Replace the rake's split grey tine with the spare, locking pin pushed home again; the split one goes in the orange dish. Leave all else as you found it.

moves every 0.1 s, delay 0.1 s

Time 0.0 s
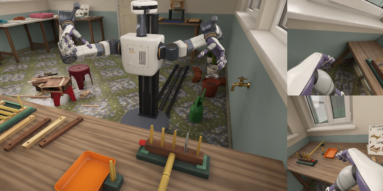C530 R428555457568567470468490406096t515488623i521606624m504606625r487607622l472604602e373588542 L582577472444558441417468546096t515512623i521394624m504394625r487393622l472396602e624569582

hold
B504500500
B515500500
B530500500
B545500500
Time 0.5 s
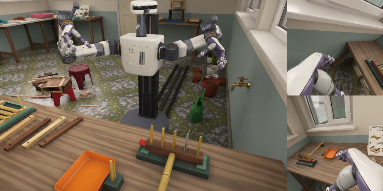C530 R427555453568567469467490406096t515488623i521606624m504606625r487607622l472604602e371588536 L581577468444558440417468546096t515512623i521394624m504394625r487393622l472396602e622569577

B555500500
B562499500
B562499500
B560500501
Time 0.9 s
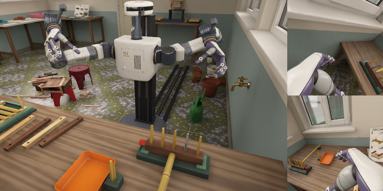C530 R418555429568567470468490406096t515488623i521606624m504606625r487607622l472604602e363588514 L572577444444558441417468546096t515512623i521394624m504394625r487393622l472396602e613569555

B552500501
B541500500
B526500500
B511500500
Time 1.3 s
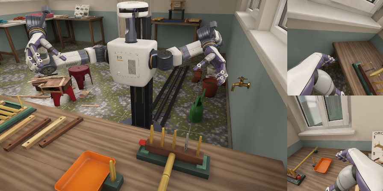C530 R412556412568567470468491406096t515488623i521606624m504606625r487607622l472604602e358588499 L566578428445558441417468546096t515512623i521394624m504394625r487393622l472396602e608569540

hold
hold
hold
hold
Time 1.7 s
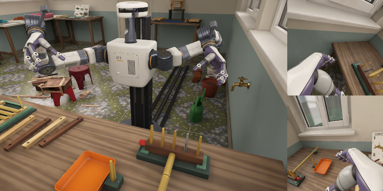C530 R413555412568567470468490406096t515488623i521606624m504606625r487607622l472604602e357588497 L566577428444558440417468546096t515512623i521394624m504394625r487393622l472396602e607569538

hold
hold
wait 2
Li501500500r500508501l500501501
Li502500500m501500500r500538496l502520507
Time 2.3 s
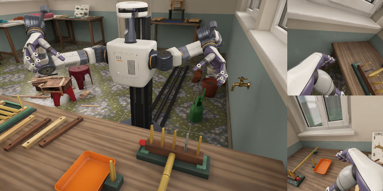C530 R412555412568567470468490406096t515488623i521606624m504606625r487607622l472604602e357588497 L566577427444558440417468546096t515512623i521394624m504394625r487393622l472396602e607569538

Lm502500500r502563471l505552498
Li502500500r502553450l507562471
Lr502526452l505541452
Lr501504473l502513464
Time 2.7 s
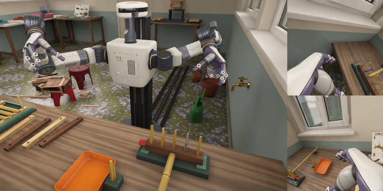C530 R412555412568567470468490406096t515488623i521606624m504606625r487607622l472604602e357588497 L566577427444558440417468546096t515512623i524395624m506394625r489460576l479462578e607569538

Ll500500483
hold
Rm500499500 Lr500500499l500499497
Ri498500500m500485500r500492501l500499501 Ll501500498
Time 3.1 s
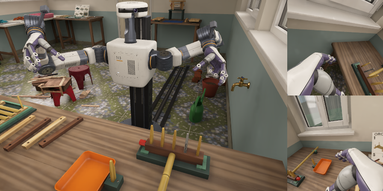C530 R412555412568567470468490406096t515488623i521606624m504606625r487607622l472604602e357588497 L566577427444558440417468546096t515512623i524395624m506394625r490460567l478461561e607569538

Ri496500500m500453485r500462496l502480507 Ll501500499
Ri495500500m501445465r502437471l505448498
Rm502459453r502447450l507438471
Ri498500500m502483465r502474452l505459452
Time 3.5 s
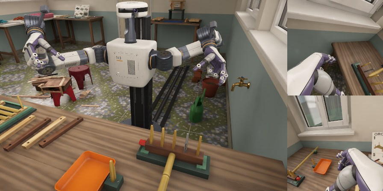C530 R412555412568567470468490406073t515488623i516605624m505548592r489544594l477552599e357588497 L566577427444558440417468546096t515512623i524395624m506394625r490460566l479461560e607569538

Rm501495483r501496473
Rl500500483
hold
R503502499t500511501i500489501m500500499r500500499l501501498 L499501498t500489501i500515501m500512500
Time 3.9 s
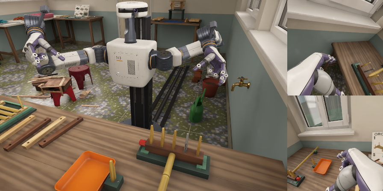C530 R412555412568567470468490406072t515488623i515605624m506544575r490540567l478538561e357588497 L566577427444558440417468546096t515512623i524395624m506394625r490460566l479461560e607569538

R508505497499500501500 L497502494500500499500
R517510494t500514501i500487501 L494504489499499498500t500486501i500512500m500512500
R525516491498501502500t500512500i500487500 L491506484499498497500t500488500i500511500m500512500
R534521488497501503500t500513500i500487500 L488509479499498497500t500487500i500512500m500512500
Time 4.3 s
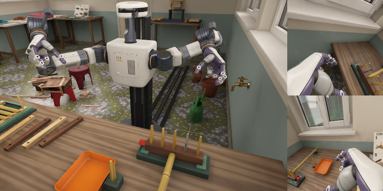C530 R417558410567567469468489406048t515503625i515589625m506544574r490540566l479539560e358589495 L564578424446559439416470545071t515497625i524412625m506409625r490460566l479461560e608567534

R542526486496501504500t500513500i500488500 L486511474499498496500t500488500i500512500m500512500
R547529484496501504500t500512500i500488500 L484513469499497495500t500489500i500512500m500512500
R550531483495501504500t500510500i500489500 L481514465498497494500t500490500i500512500m500512500
R550531483495501504500t500508500i500495500 L480515463498497494500t500491500i500513500m500512500
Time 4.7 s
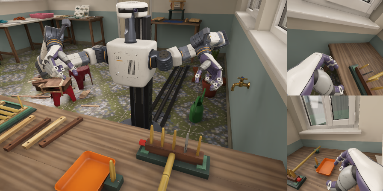C530 R434569404563569464467482407025t515518624i516573625m506544574r490540566l479539560e364593489 L559583413452561437413476543041t515482624i524428626m506425625r490460566l479461560e610563518

R549531484495501504500t500499500i500498500 L479515463498497494500t500491500i500506500m500512500
R548529485496501504500t501510498i501487497m500500498r500500498l500500498e527514479 L480514464498497494500t500490500i500505500m500505500
R545527486496501504500t500503499i500496499m501500500r500500499l500500499 L481513466498497494500t500497500i500502500m500502500
R540525486496501503500t501514497i501489497m500500498r500500498l500500498 L483512470498497495500t501494498i499506498m500504498r500500499l500499499e495548434
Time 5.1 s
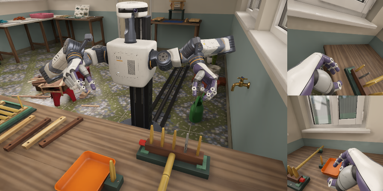C530 R452580398559570460467475409013t516526623i516564624m506543573r490540565l479539559e374598481 L552588399459564434410484540022t515472625i524437626m506435626r490460566l479461560e610568494

R532520489497501503500t499498501i499506502m500500501r500500501l500500501 L489510476499497496500t500497500i500501500m500503500e494535452
R524515492497501502500 L492509482499497497500t500493498i499503499m500503499e493508473
R520511495498500502500 L493506486499498497500t501486496i499506498m500505498r500500497l500500498e492477490
R517510495498500501500e510499494 L490504488499499498500t500502500i500499500m501500500r500500501l500500501
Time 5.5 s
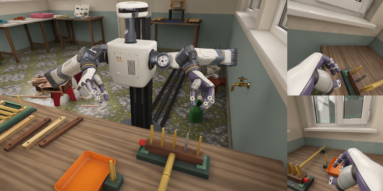C530 R461586395556570457467471410016t515525624i515569626m506543574r490540566l479539560e379600477 L549592392465565432408488537013t515467623i523440625m506438625r490460565l479461559e608576482

R518511494498500501500e507492495 L491505486499499498500t500499500i501500500m500501500r500500501l500501500
R525516490498501502500e513492492 L490508481499499497500t499507503i501495502m500497502l500500501
R537523487497501503500e521489488 L486511474499498495500
R544531483496501504500 L483512470499498495500
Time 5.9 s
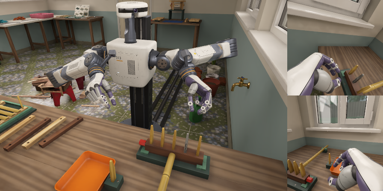C530 R471592391554571454468467411017t515524624i515570626m506544574r490540566l479539560e386598474 L545594385469565431407493535014t515468624i524438625m506438625r490460566l478461559e601559477

R545535481496501503500 L483512471499498495500i500499500
R540537480497501502500e535504487 L487509477499498497500
R533536480e530501490 L491506483499499497500
R524532483499500501500e523500493 L494505488499499498500
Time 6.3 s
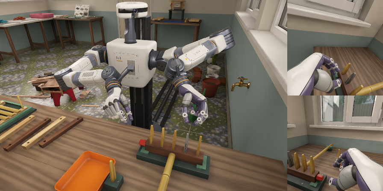C530 R485604384551571451468463413017t515524624i515570626m506544574r490540566l479539560e396599470 L540598376474566429406498533016t515469625i524437625m506438625r490460566l478461559e591550469

R516526486e517499495 L494504491
R509517491e510497497 L496503494
Re505496498 L498501497
hold
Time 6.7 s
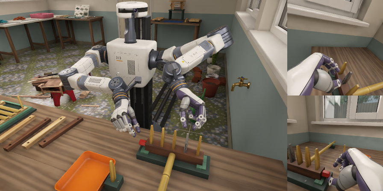C530 R491613380551571451468463413017t515524624i515570626m506544574r490540566l479539560e403598467 L538600372475566429405499532016t515469625i524437625m506438625r490460566l478461559e587548465

hold
L500500500500500499500
hold
R500500500
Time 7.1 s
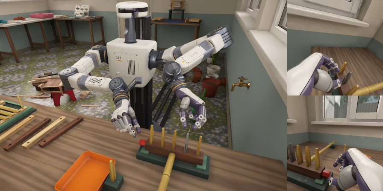C530 R491613380551571451468463413017t515524624i515570626m506544574r490540566l479539560e403598467 L538599372476566429405500532016t515469625i524437625m506438625r490460566l478461559e587548465

R501501500 L502500501499501500500
R503503498e503497499 L507498502498503501500
R504506496e505493498 L515496503496505502500
R505507494e506493498 L524494505494508504500
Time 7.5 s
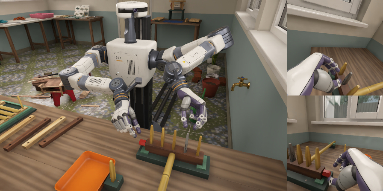C530 R492614379551571451468463413017t515524624i515570626m506544574r490540566l479539560e404597467 L540599373473564428406500535016t515469625i524437625m506438625r490460566l478461559e591551468

R505508495e508495497 L527494506492510504500
R505506496 L523496506493509504500
R504505497 L517498505494507503500e529568518
R502503497 L513498504495506502500e521588509
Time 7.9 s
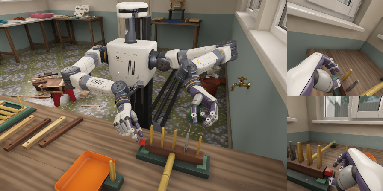C530 R494616377551571451469462413017t515524624i515570626m506544574r490540566l479539560e406596467 L548596375462556427411499546016t515469625i524437625m506438625r490460566l478461559e605571477

R501503497 L510499504495506502500e508606502
R502504498 L509501504496506502500e494609498
R503505497 L502511507e489578499
R504507496 L488522511500500501500e491540498
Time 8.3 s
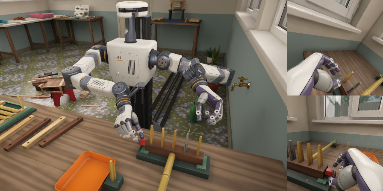C530 R494618376551571451468463413017t515524624i515570626m506544574r490540566l479539560e407596466 L551597377455551427415499552016t515469625i524437625m506438625r490460566l478461559e605608478

R505506496 L479521508502497499500e495503491
R503505497500501500500 L482512500503494498500e493492481
R502503498 L487502493504493497500
R501503498 L488501491505493498500
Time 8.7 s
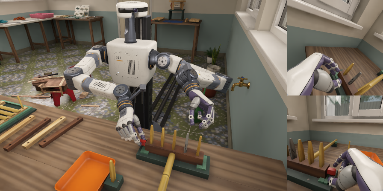C530 R495619375551571451468463413017t515524624i515570626m506544574r490540566l479539560e409597466 L545602378461555426412500547016t515469625i524437625m506438625r490460566l478461559e602609472

Rt500506500i500494500 L485500489506493498500
R501502499 L483497486507491497500
Rt500506500i500493500 L482495484507490496500
Rt500504500i500493500 L485495486506492496500
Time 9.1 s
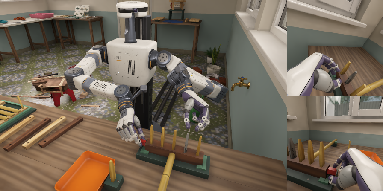C530 R496620375551571451468463413010t515529624i515565626m506543574r490540566l479539560e410597466 L540602374469561427408499538016t515469625i524437625m506438625r490460566l478461559e593615461

Rt500504500i501493500 L490497491504494497500
Rt500505499i501493498r500500499l500500499 L496498495
Rt501512496i502486495m500500497r500500497l500500497
Rt502520492i503480491l501500497
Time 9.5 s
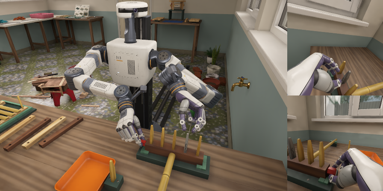C530 R496620375551571451468463413006t515531625i515561626m506544573r490540565l478539559e410597466 L537601371476565428405500532016t515469625i524437625m506438625r490460566l478461559e582617451

Rm500500497r500500497
Rt502521493i504480492m500500497r500500497l501501498
R496500502m500500497l501500498 L499504497
R490499504m500500497r500500497l500500498 L497508492
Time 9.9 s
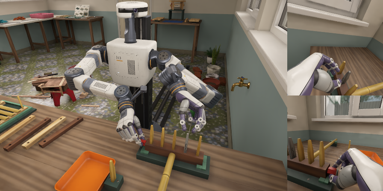C530 R496620375551571451468463413005t516532624i517561625m507544569r490540561l479540555e410598466 L537601370476565428405500532016t515469625i524437625m506438625r490460566l478461559e582617451

R482500507i502479492m500500497r500500497l500500498 L496511488
R475500508 L495511487
R472500510m500500497r500501498l500501498 L496511488
R471499511 L496511488
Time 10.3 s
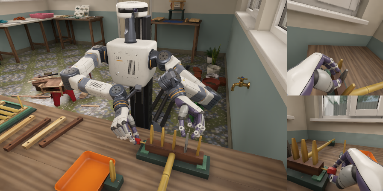C530 R487620378551571450468462413005t515532624i515561625m507544566r490540558l479540553e401598468 L536605366476565428405500532016t515469625i524437625m506438625r490460566l478461559e580619450

R474500510m500500497r500501498l500501498 L496511489
R478500508 L496510489
R487500504 L497507493
R494500502m500501499r499502499l500501499
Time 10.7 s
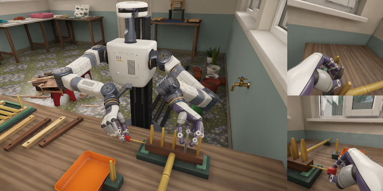C530 R479620381551571451468463413005t515532624i515561625m507544563r490541557l478541551e392598471 L534609362476565428405500532016t515469625i524437625m506438625r490460566l478461559e578621449

hold
hold
hold
Rt501511497i502488497 Lt500494500i500505500m500505500
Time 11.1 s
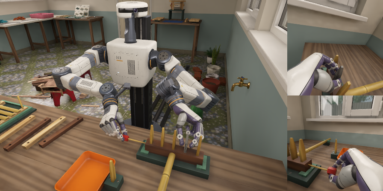C530 R479620381551571451468463413006t515532624i515561626m507545562r490543556l478542551e392598471 L534609362476565428405500532016t515469625i524437625m506438625r490460566l478461559e578621449

Rt500501500i500499500
Rt500498500i500502500 Lt500494500i500506500m500506500
Rt500496500i500504500 Lt500495500i500506500m500506500
Rt500492499i500508499m500500502r500499502l500499501 Lt500499500i500506500m500506500
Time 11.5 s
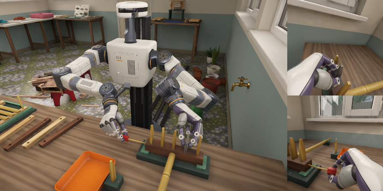C530 R479620381551571451468463413009t515530624i515563626m507545562r490543556l478542551e392598471 L534609362476565428405500532006t515464625i524443626m506443626r490460566l478461559e578621449

Rt500493500i500508499m500499505r500499504l501498505 Lt500495498i499502499m500502498
Rt500496500i500505499m500498508l500499503 Lt501490496i499502498m500502497r500500498l501500499
Ri500501500m500499508r500499506l501498506 Lt502486495i499502498m500503497r500500497l501500497
Rt500501500m499500506 L500499500t501488496i499504498
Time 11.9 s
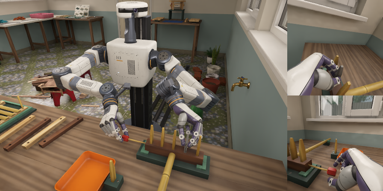C530 R479620381551571451468463413019t515523624i515571625m507543570r490541561l478540555e392598471 L534609362476565428405500532004t515462624i524443625m506443625r490460564l479461558e578621449

Rr500499505 L500495500t501490497i499505498m500505498r500500497l501500497
Rm500500502r500500502l500500502 L500490500r500500497
Rr500500502 L500487500l500500498
L500486500m499505498r500500497l500500498
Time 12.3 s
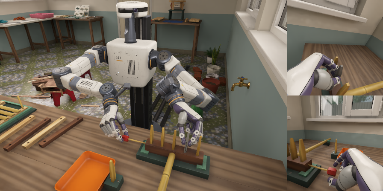C530 R479620381551571451468463413018t515524624i515570625m506543574r490541565l478539559e392598471 L534606362476565428405500532004t515462624i524444625m507443625r490460561l479461555e577620448

L500486500
L500487500r500499497l500499498
L500487500
L500490500
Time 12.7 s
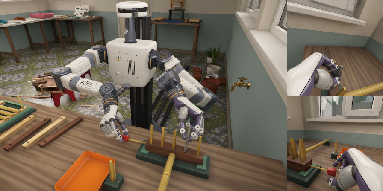C530 R479620381551571451468463413018t515524624i515570625m507543574r490541566l478539559e392598471 L534602362476565428405500532004t515462624i524444625m506444625r490459558l479460552e576618446

L500493500r500499499l500499499
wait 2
Lr499499499l500499499
R500499501 L500499500
R494491506 L500490500e500493497
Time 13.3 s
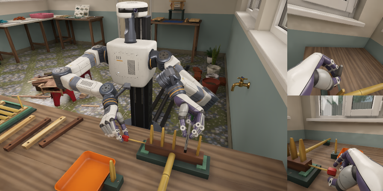C530 R479620381551571451468463413018t515524624i515570625m507543574r490541566l478539559e392598471 L534600362476565428405500532004t515462624i524444625m506444625r490458557l478459551e575617445

R486481513 L500478500e497487493
R475471521 L499461500
R467466526 L496451500501501499500
R459466527 L481454497502504496500
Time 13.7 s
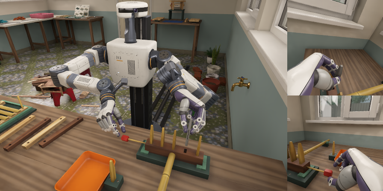C530 R473613386551571450468462413018t515524624i515570625m507543574r490541566l478539559e383592475 L534590362476565428405500532004t515462624i524444625m506444625r490458556l478458551e572611441

R454469527 L463467494504508491500
R450472526 L445484490506512487500
R449473526 L438494488507513484500e458480479
R450474526 L435500488507514484500e458481482
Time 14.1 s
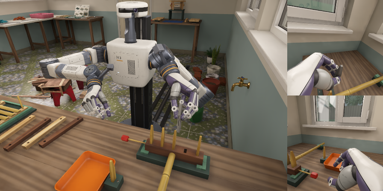C530 R456601396551571450467462413018t515524624i515570625m507543574r490541566l478539559e366586486 L520579360476572435410509543004t515462624i524444625m506444625r490458556l478458551e558603433

R452474525 L436502488507514484500e457482485
R456476523 L434504488507514484500e454482487
R462480519 L434507489507514485500
R472486515 L436513489507513485500
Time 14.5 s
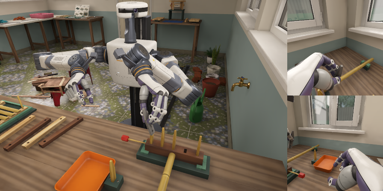C530 R440593404551570450467462413018t515524624i515570625m507543574r490541566l478539559e356582498 L499580356481581445420520557004t515462624i524444625m506444625r490458556l478458551e546598428

R481490509 L439520489507512486500
R490495505 L442528489506511487500
L445534490505510489500
L451538491504509491500
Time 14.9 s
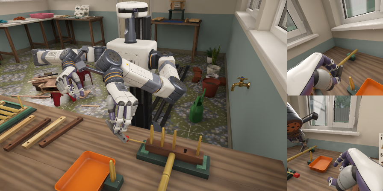C530 R432588409551571451468462413018t515524624i515570625m507543574r490541566l478539559e351580505 L476587352490589455435528571004t515462624i524444625m506444625r490458556l478458551e528594427

L458538493503508493500
L469531494502506494500
L477523496502504496500e484501503
L487513498501502498500e492500502
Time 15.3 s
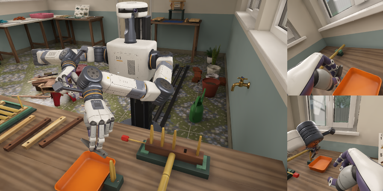C530 R431588409551571451468463413018t515524624i515570625m507543574r490541566l478539559e351580506 L459602349496592461447531579004t515462624i524444625m506444625r490458556l478458551e514597428

hold
hold
hold
hold
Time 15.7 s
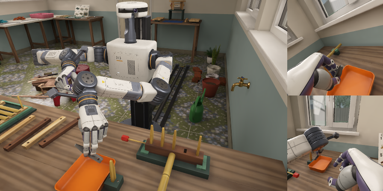C530 R432588409551571451468463413018t515524624i515570625m507543574r490541566l478539559e351580506 L456604349496592461448531580004t515462624i524444625m506444625r490458556l478458551e513597428

L499509499
L499519499
L499527500
L499526500
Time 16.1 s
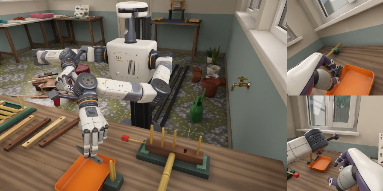C530 R431588409551571451468463413018t515524624i515570625m507543574r490541566l478539559e351580506 L456609349496592461448531580004t515462624i524444625m506444625r490458556l478458551e513600428

L499524500
L499521499
L497517497
L494512494
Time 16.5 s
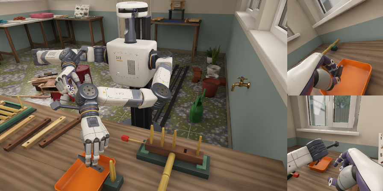C530 R431588409551571451468463413018t515524624i515570625m507543574r490541566l478539559e351580506 L456616349496592461448531580004t515462624i524444625m506444625r490458556l478458551e514604429

L492510492
L493511492
L494512492
L496512493
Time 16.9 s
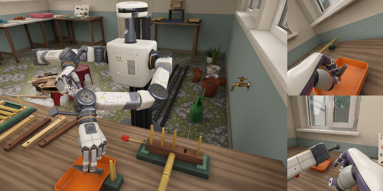C530 R431589409551571451468463413018t515524624i515570625m507543574r490541566l478539559e351580506 L453621346496592461448531580004t515462624i524444625m506444625r490458556l478458551e510605430

L497513493
L499513494t501493498i499504499m500504498r500499500
L500510496t500497499i500501499m500501499
Lt500501500i500499500m500499500r500501500
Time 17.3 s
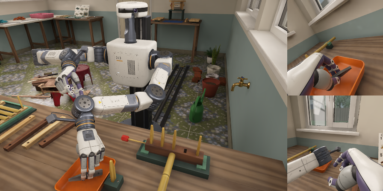C530 R431588409551571451468463413018t515524624i515570625m507543574r490541566l478539559e351580506 L452626344496592461448531580004t515463624i524444625m506444625r490457556l478458551e508606431

Lt500503500i500497500m500497500r500501500
Lt500505500i500495500m500495500
Lt500505500i500495500m500495500r500501504l501502503
Li500497500l500501503
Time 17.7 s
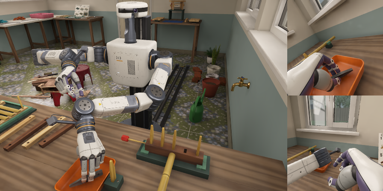C530 R432588409551571451468463413018t515524624i515570625m507543574r490541566l478539559e351580506 L452627343496592461448531580010t515466624i524441625m506441625r490458556l478458551e508606431

Lr500501507l501502506
Ll500501504
Lr500500504l500500503
Lr500500502l500500502
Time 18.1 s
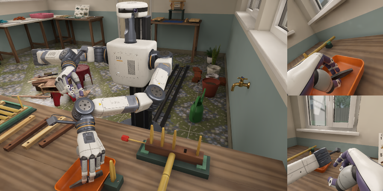C530 R431588409551571451468463413018t515524624i515570625m507543574r490541566l478539559e351580506 L452627343496592461448531580017t515469624i524438625m506437625r490460563l478460556e508606431

Lr500500502
hold
Ll501500501
L500495500
L500487500
L500474500l500501501e500485498
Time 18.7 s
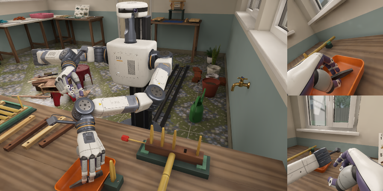C530 R431589409551571451468463413018t515524624i515570625m507543574r490541566l478539559e351580506 L452626343496592461448531580017t515469624i524438625m506437625r490460566l479460559e508605431

L500463500e497478497
L504456501499498502500e501477497
L510455505498495506500e507482496
L517462507495492510500e516492495
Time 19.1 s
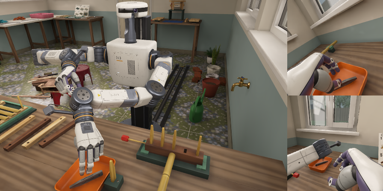C530 R431588409551571451468463413018t515524624i515570625m507543574r490541566l478539559e351580506 L453612344495592461447531579017t515469624i524438625m506437625r490460566l479461560e508598429

L522474509494489512500e523501496
L524487510493488514500
R500500500 L524495510494487514500
L523497510494487514500
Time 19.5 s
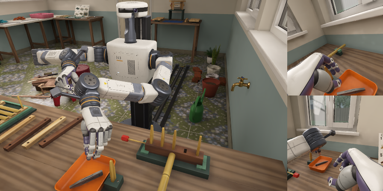C530 R432588409551571451468463413018t515524624i515570625m507543574r490541566l478539559e351580506 L460603346488588453434528570017t515469624i524438625m506437625r490460566l479461560e515599428

L523498510494487514500
L523498510493488515500
L524499510493488515500
L524499509493487514500
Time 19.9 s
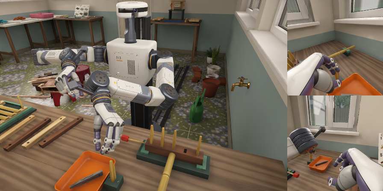C530 R431588409551571451468463413018t515524624i515570625m507543574r490541566l478539559e351580506 L468602350480580444419519556017t515469624i524438625m506437625r490460566l479461560e522604428

L523499509494487514500
L521502507494488514500
L519507504494489513500
L513512498495491510500
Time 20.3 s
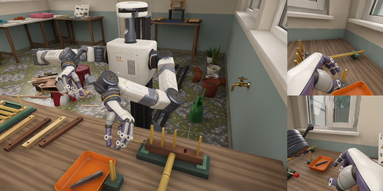C530 R431588409551571451468463413018t515524624i515570625m507543574r490541566l478539559e351580506 L476601353476570433409507541017t515469624i524438625m506437625r490460566l479461560e529610429

L504516492
L499515491
hold
hold
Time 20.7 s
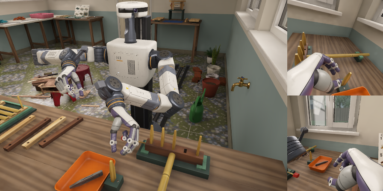C530 R431588409551571451468463413018t515524624i515570625m507543574r490541566l478539559e351580506 L479606351475565428406500533017t515469624i524438625m506437625r490460566l479461560e530615430

L500500500
hold
L499501499
L498504495e499497499
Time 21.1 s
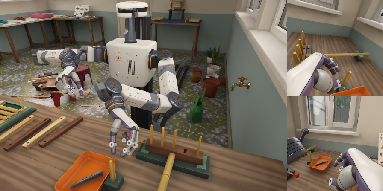C530 R431588409551571451468463413018t515524624i515570625m507543574r490541566l478539559e351580506 L479607350475565428406501533017t515469624i524438625m506437625r490460566l479461560e530615430

L496508491500499500500
L495512487
L494513486
L495513486501500501500
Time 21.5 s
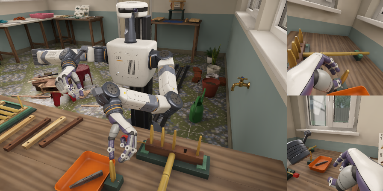C530 R431588409551571451468463413018t515524624i515570625m507543574r490541566l478539559e351580506 L478610347476565428405500532017t515469624i524438625m506437625r490460566l479461560e528615430

L496512487
L496512488
L496510489500499500500
L497507493
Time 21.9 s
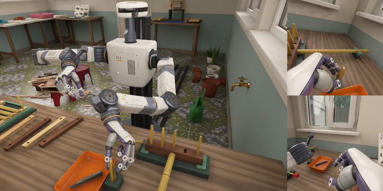C530 R432588409551571451468463413018t515524624i515570625m507543574r490541566l478539559e351580506 L476614342475566429405499532017t515469624i524438625m506437625r490460566l479461560e525615430

hold
hold
Lt500495500i500504500m500505500
hold
Lt500495500i500505500m500505500
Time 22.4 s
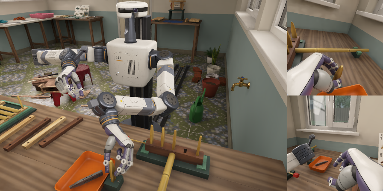C530 R432588409551571451468463413018t515524624i515570625m507543574r490541566l478539559e351580506 L476616341476566429405499532012t515467625i524439625m506439625r490460566l479461560e523615430

Lt500495500i500505500m500505500
Lt500495500i500505500m500505500
Lt500500499m500501500
Lt500494498i499502499m500502498l500500499
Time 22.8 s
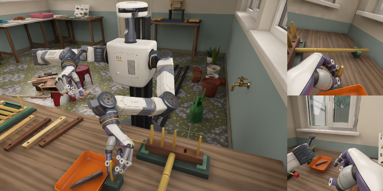C530 R432588409551571451468463413018t515524624i515570625m507543574r490541566l478539559e351580506 L476616341476566429405499532005t515464625i525444626m506444626r490460566l479461560e523615430

Lt501488496i498504498m499504497r500500497l501500498
Lt502483494i498505497m499507496l501500497
Lt502485495r500500497
Li499507498r500500497l501499497
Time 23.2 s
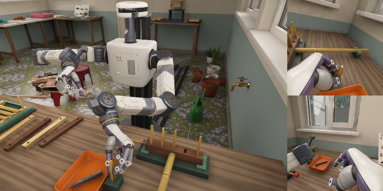C530 R431588409551571451468463413018t515524624i515570625m507543574r490541566l478539559e351580506 L476616341476566429405499532003t515462624i523444625m506444625r490460563l479461557e523615430

Li499507498r500500497
Lm500507497r500500497l501499498
Lr500500497l500500498
L500496500
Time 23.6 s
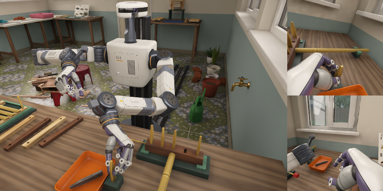C530 R431588409551571451468463413018t515524624i515570625m507543574r490541566l478539559e351580506 L476616341476566429405499532003t515462624i524444625m506444625r490460560l479460555e523615430

L500490500r500499497l500500498
L500483500
L500480500
L502475500r500499499l500499499
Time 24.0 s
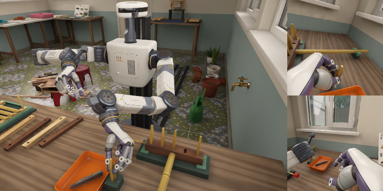C530 R431588409551571451468463413018t515524624i515570625m507543574r490541566l478539559e351580506 L476613341476566429405499532003t515462624i524444625m506444625r490459557l479460552e523614430

L505469500e502481495
L511460501
L516452502r499499499l500499499
R503501499 L525451504
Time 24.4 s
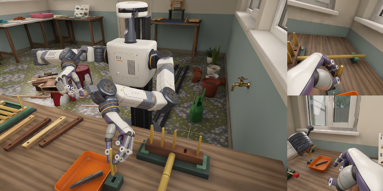C530 R431588409551571451468463413018t515524624i515570625m507543574r490541566l478539559e351580506 L477601341476566429405500532003t515462624i524444625m506444625r490458557l478459551e523607428

R507503497500499500500 L537457507
R514507495500498500500 L550472510
R521510492500497500500 L558485512499500499500e550503503
R528513490500496500500 L561495513
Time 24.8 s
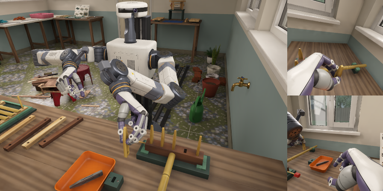C530 R435590408552571452469463413018t515524624i515570625m507543574r490541566l478539559e353581502 L492585344476566429405499532003t515462624i524444625m506444625r490458556l478458551e536602428

R533515488500495500500 L561498514
R537517487500494500500 L561499514
R540519486500494500500e522509473 L561500515
R541519486500494500500e526508472 L556507518
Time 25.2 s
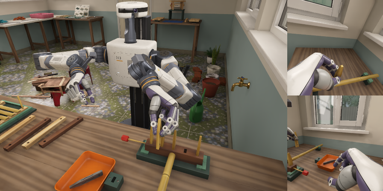C530 R447596403555571455475463411018t515524624i515570625m507543574r490541566l478539559e360585493 L515584349476565428405501532003t515462624i524444625m506444625r490458556l478458551e555606432

R542520486500494500500e526509473 L548518523e549514524
R539519486500495500500e526511475 L534528526e544517526
R536517486499495500500e525511478 L520530524
R532516489500496500500 L510528519
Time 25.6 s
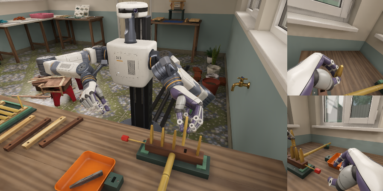C530 R462603398558571459482463409018t515524624i515570625m507543574r490541566l478539559e370588483 L532591357476565428405501532003t515462624i524444625m506444625r490458556l478458551e572612441

R526512491500496500500 L504521512
R519509493 L502517506
R513506495499498500500 L500514502
R508504497 L500511500
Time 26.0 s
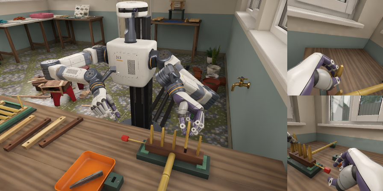C530 R472607395559571462486463408018t515524624i515570625m507543574r490541566l478539559e376590479 L534599362476565428405501532003t515462624i524444625m506444625r490458556l478458551e576615445

L500506500
hold
hold
L501501500
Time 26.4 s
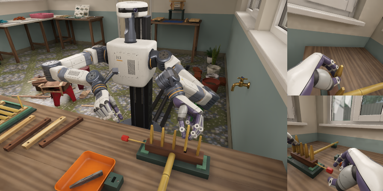C530 R473608395560571462487462408018t515524624i515570625m507543574r490541566l478539559e377591478 L534601362476565428405501532003t515462624i524444625m506444625r490458556l478458551e576616446

hold
L501503499
L501504500
L501505500
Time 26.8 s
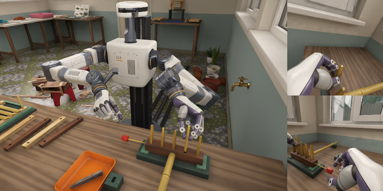C530 R473608395560571462487462408018t515524624i515570625m507543574r490541566l478539559e377591478 L534602362476565428405501532003t515462624i524444625m506444625r490458556l478458551e576616446

L500505500
L500505500
L499505500
L500504500
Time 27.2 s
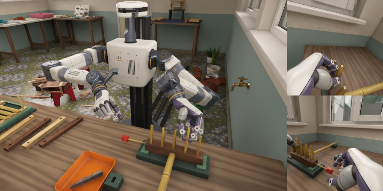C530 R473608395560571462487462408018t515524624i515570625m507543574r490541566l478539559e377591478 L534604362476566428405501532003t515462624i524444625m506444625r490458556l478458551e577617447

hold
hold
hold
R502505494500504500500 L500503500
R504510487500508500500 L500506500
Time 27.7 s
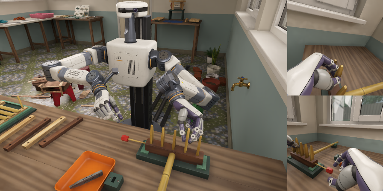C530 R473608395560571462486462408018t515524624i515570625m507543574r490541566l478539559e377591478 L534604362476566428405501532003t515462624i524444625m506444625r490458556l478458551e577617447

R507517479500512500500 L500509500
R508519476500514500500 L500510500
R508520478500512500500 L500510500
R509517482500509500500 L500509500
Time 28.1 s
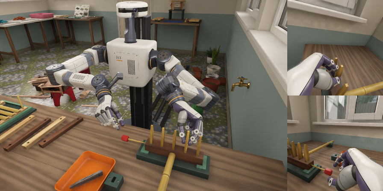C530 R475613388554571455475462411018t515524624i515570625m507543574r490541566l478539559e384596475 L534607362477566428405501532003t515462624i524444625m506444625r490458556l478458551e578619448

R509516486 L500506500
R509514489
R506509493
R502504497
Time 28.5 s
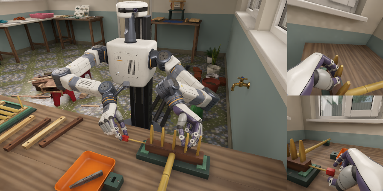C530 R478620381551571451468463413018t515524624i515570625m507543574r490541566l478539559e392600471 L534609362477565428405501532003t515462624i524444625m506444625r490458556l478458551e578620449

hold
Rt500504500i500496500
hold
Rt500504500i500496500
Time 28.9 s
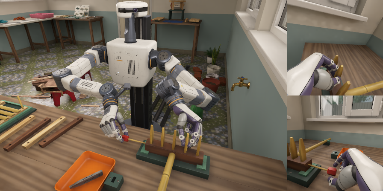C530 R479620381551571451468462413014t515526624i515567625m507543574r490541566l478539559e392600471 L534609362476566428405501532003t515462624i524444625m506444625r490458556l478458551e578620449

Rt500503500i500496500
Rt500503500i500496500
Rt500503500i500496500 Lt500487495i498507497r500499500
Rt500503500i500495500
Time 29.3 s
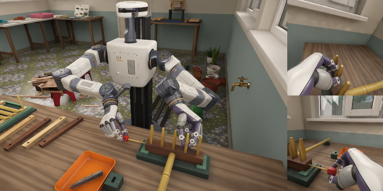C530 R479620381551571451468462413008t515530624i516564625m507543574r490541566l478539559e392600471 L534609362476566428405501532003t515462624i524444625m506444625r490458556l478458551e578620449

Rt500499500i500499500
Rt500503499i500496498
Rt500508498i501492497m500500497r500500497l501500498
Rt500510497i501491497
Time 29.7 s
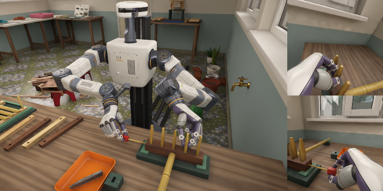C530 R479620381551571451468462413007t515530624i515561625m507543573r490541565l478539559e392600471 L534609362476566428405501532003t515462624i523444625m506444625r490457556l478458551e578620449

Rm500500497r500500497l501501497
Rt501509498m500500497r500500497
Rm500500497l501501498
Rm500500497r500500497l500500498
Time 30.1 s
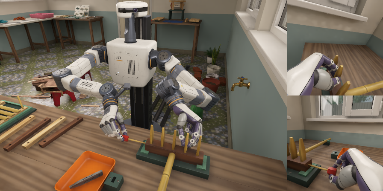C530 R479620381551571451468462413006t515531624i515561625m507543570r490541562l479540556e392600471 L534609362476566428405501532003t515462624i523444625m506444625r490457556l478458551e578620449

hold
R503500499t501514496i502487496m500500497r500501497l500500498
R506500498t502518494i503483494m500500497l500501498
R510499497i503482494m500500497r500501498l500501498
R510499497t502518494m500501498r500501498l500501498
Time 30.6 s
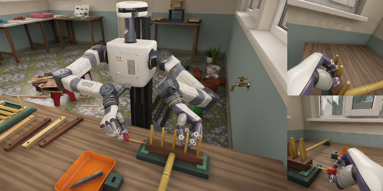C530 R480620381551571451468462413006t515532624i516561625m507544565r490541558l478541553e394600470 L534609362476566428405501532003t515462624i523444625m506444625r490457556l478458551e578620449

R512499497m500501498
R512500496i503482493l500501499
R515500494r500501499
R520500493e522494492
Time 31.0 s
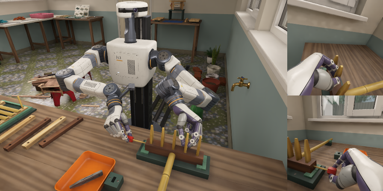C530 R484620379551571451468462413006t516532624i515561625m507545563r490542557l478542551e397600469 L534609362476566428405501532003t514462624i523444625m506444625r490457556l478458551e578620449

R523500492e522487493
R523500492e523485493
R519499493
R513500495
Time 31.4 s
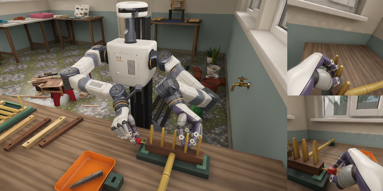C530 R492620377551571451468462413006t516532624i515561625m507545563r490543556l478542551e405596467 L534609362476566428405501532003t514463624i523444625m506444625r490457556l478458551e578620449

R509500496
R507500497
R506500498
hold
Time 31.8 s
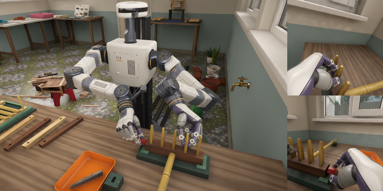C530 R496620375551571451468462413006t516532624i515561625m507545563r490543556l478542551e410596466 L534609362476566428405501532003t514462624i523444625m506444625r490457556l478458551e578620449

hold
hold
hold
hold
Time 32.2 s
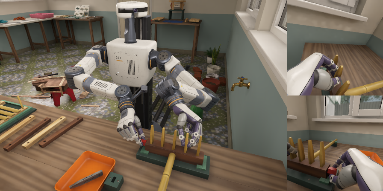C530 R496620375550571451468462413006t515532624i515561625m507545563r490543556l478542551e410596466 L534609362477566428405501532003t514462624i523445625m506444625r490457556l478458551e578620449

Rt501513496i502487496 Lt501490497i500505498m500504498
Rt500504499i500496499 Lt500497499i500501499m500501499
Rt500499500i500501500 Lt500501500i500499500m500499500
Rt500496500i500503500 Lt500503500i500497500m500497500
Rt500494500i500505500m500500501 Lt500505500i500495500m500495500
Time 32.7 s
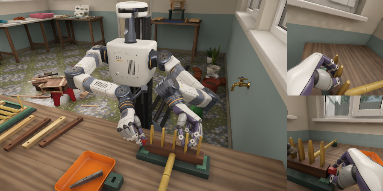C530 R496620375551571451468462413008t515531624i515564625m507545563r490543556l478542551e410596466 L534609362476566428405501532007t514464624i524443625m507442625r490457556l478458551e578620449

Rt501492501i500507500m500498504r500498503l500500503
Rt501491501i500505500m500499507r500498506l501498505 Lr500501502l500501501
Rt501490501m499499507r500499504l501497506 Lr500502506l501502505
R500500501t500490501m499500506r500500502l500499503 L501499501i500499500m500499500r500501504l500501504
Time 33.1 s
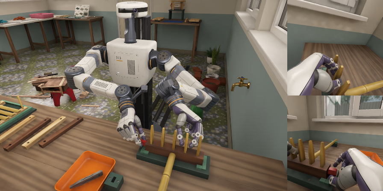C530 R496620375551571451468462413014t515527624i515570625m507543570r490541561l479540556e410595466 L534609362476566428405501532015t514468624i524439625m507438625r490458558l478460552e578620449

R495494505t500491501m500500504r500500502l500500502 L503494507r500503504l501502504
R490487511t500492501l500500502 L505488514r500502504l501501504
R486480515t500497501m500501502r500500502l501499503 L506483518l501501504e510490504
R484476519t500503500r500500502l500500501 L507480520
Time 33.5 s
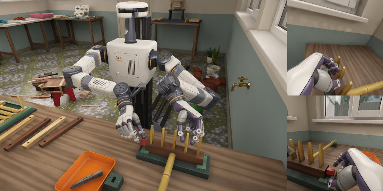C530 R494616378551571451468462413023t515518625i515570625m507543574r490541563l478539559e406593466 L535606366476565428405501532016t514468624i524438625m507437625r490461564l479461558e580618450

R482472524t500505500r500500502l501500501 L511476521r500499502
R480468530r500500502 L514471523
R478463536 L518463527
R477461539r500499501 L520458530
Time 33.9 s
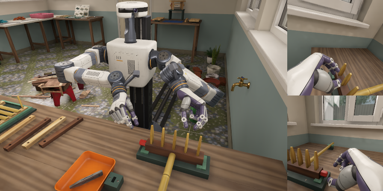C530 R487606387551571450468462413019t515523625i515570625m506544574r490541565l479539559e398589468 L539597373476565428405501532016t514468624i524438625m507437625r490460566l479461559e583615451

R479464537 L521459529e514479506
R481469532 L518466525e514479507
R486477524 L514474518e513479507
R490483516 L509482512e510482506
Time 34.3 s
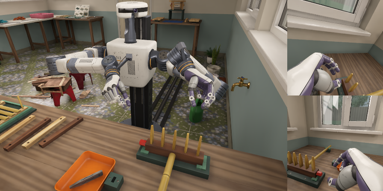C530 R480593400551570450468462413019t515523625i515570625m506544574r490540566l479539560e387581473 L546583383476565428405501532016t514468624i524438625m507437625r490460566l479461559e589608453

R495492508 L505491506e507489505
hold
R500500500
hold
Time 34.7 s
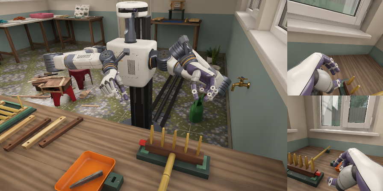C530 R478590403551571451468462413019t515523625i515570625m506544574r490540566l479539560e383578475 L548580386476566428405500532016t514468624i524438625m507437625r490460566l479461559e592603455

L500500500
hold
hold
hold
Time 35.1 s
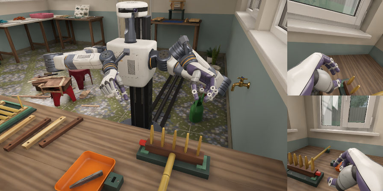C530 R478590403551571451468462413019t515523625i515570625m506544574r490540566l479539560e383578475 L548580386476566428405501532016t514468624i524438625m507437625r490460566l479461559e592603455

hold
hold
hold
hold
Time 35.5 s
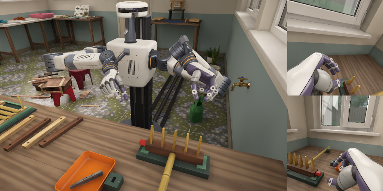C530 R478590403551571451468462413019t515523625i515570625m506544574r490540566l479539560e383578475 L548580386476566428405501532016t514468624i524438625m507437625r490460566l479461559e592603455

done
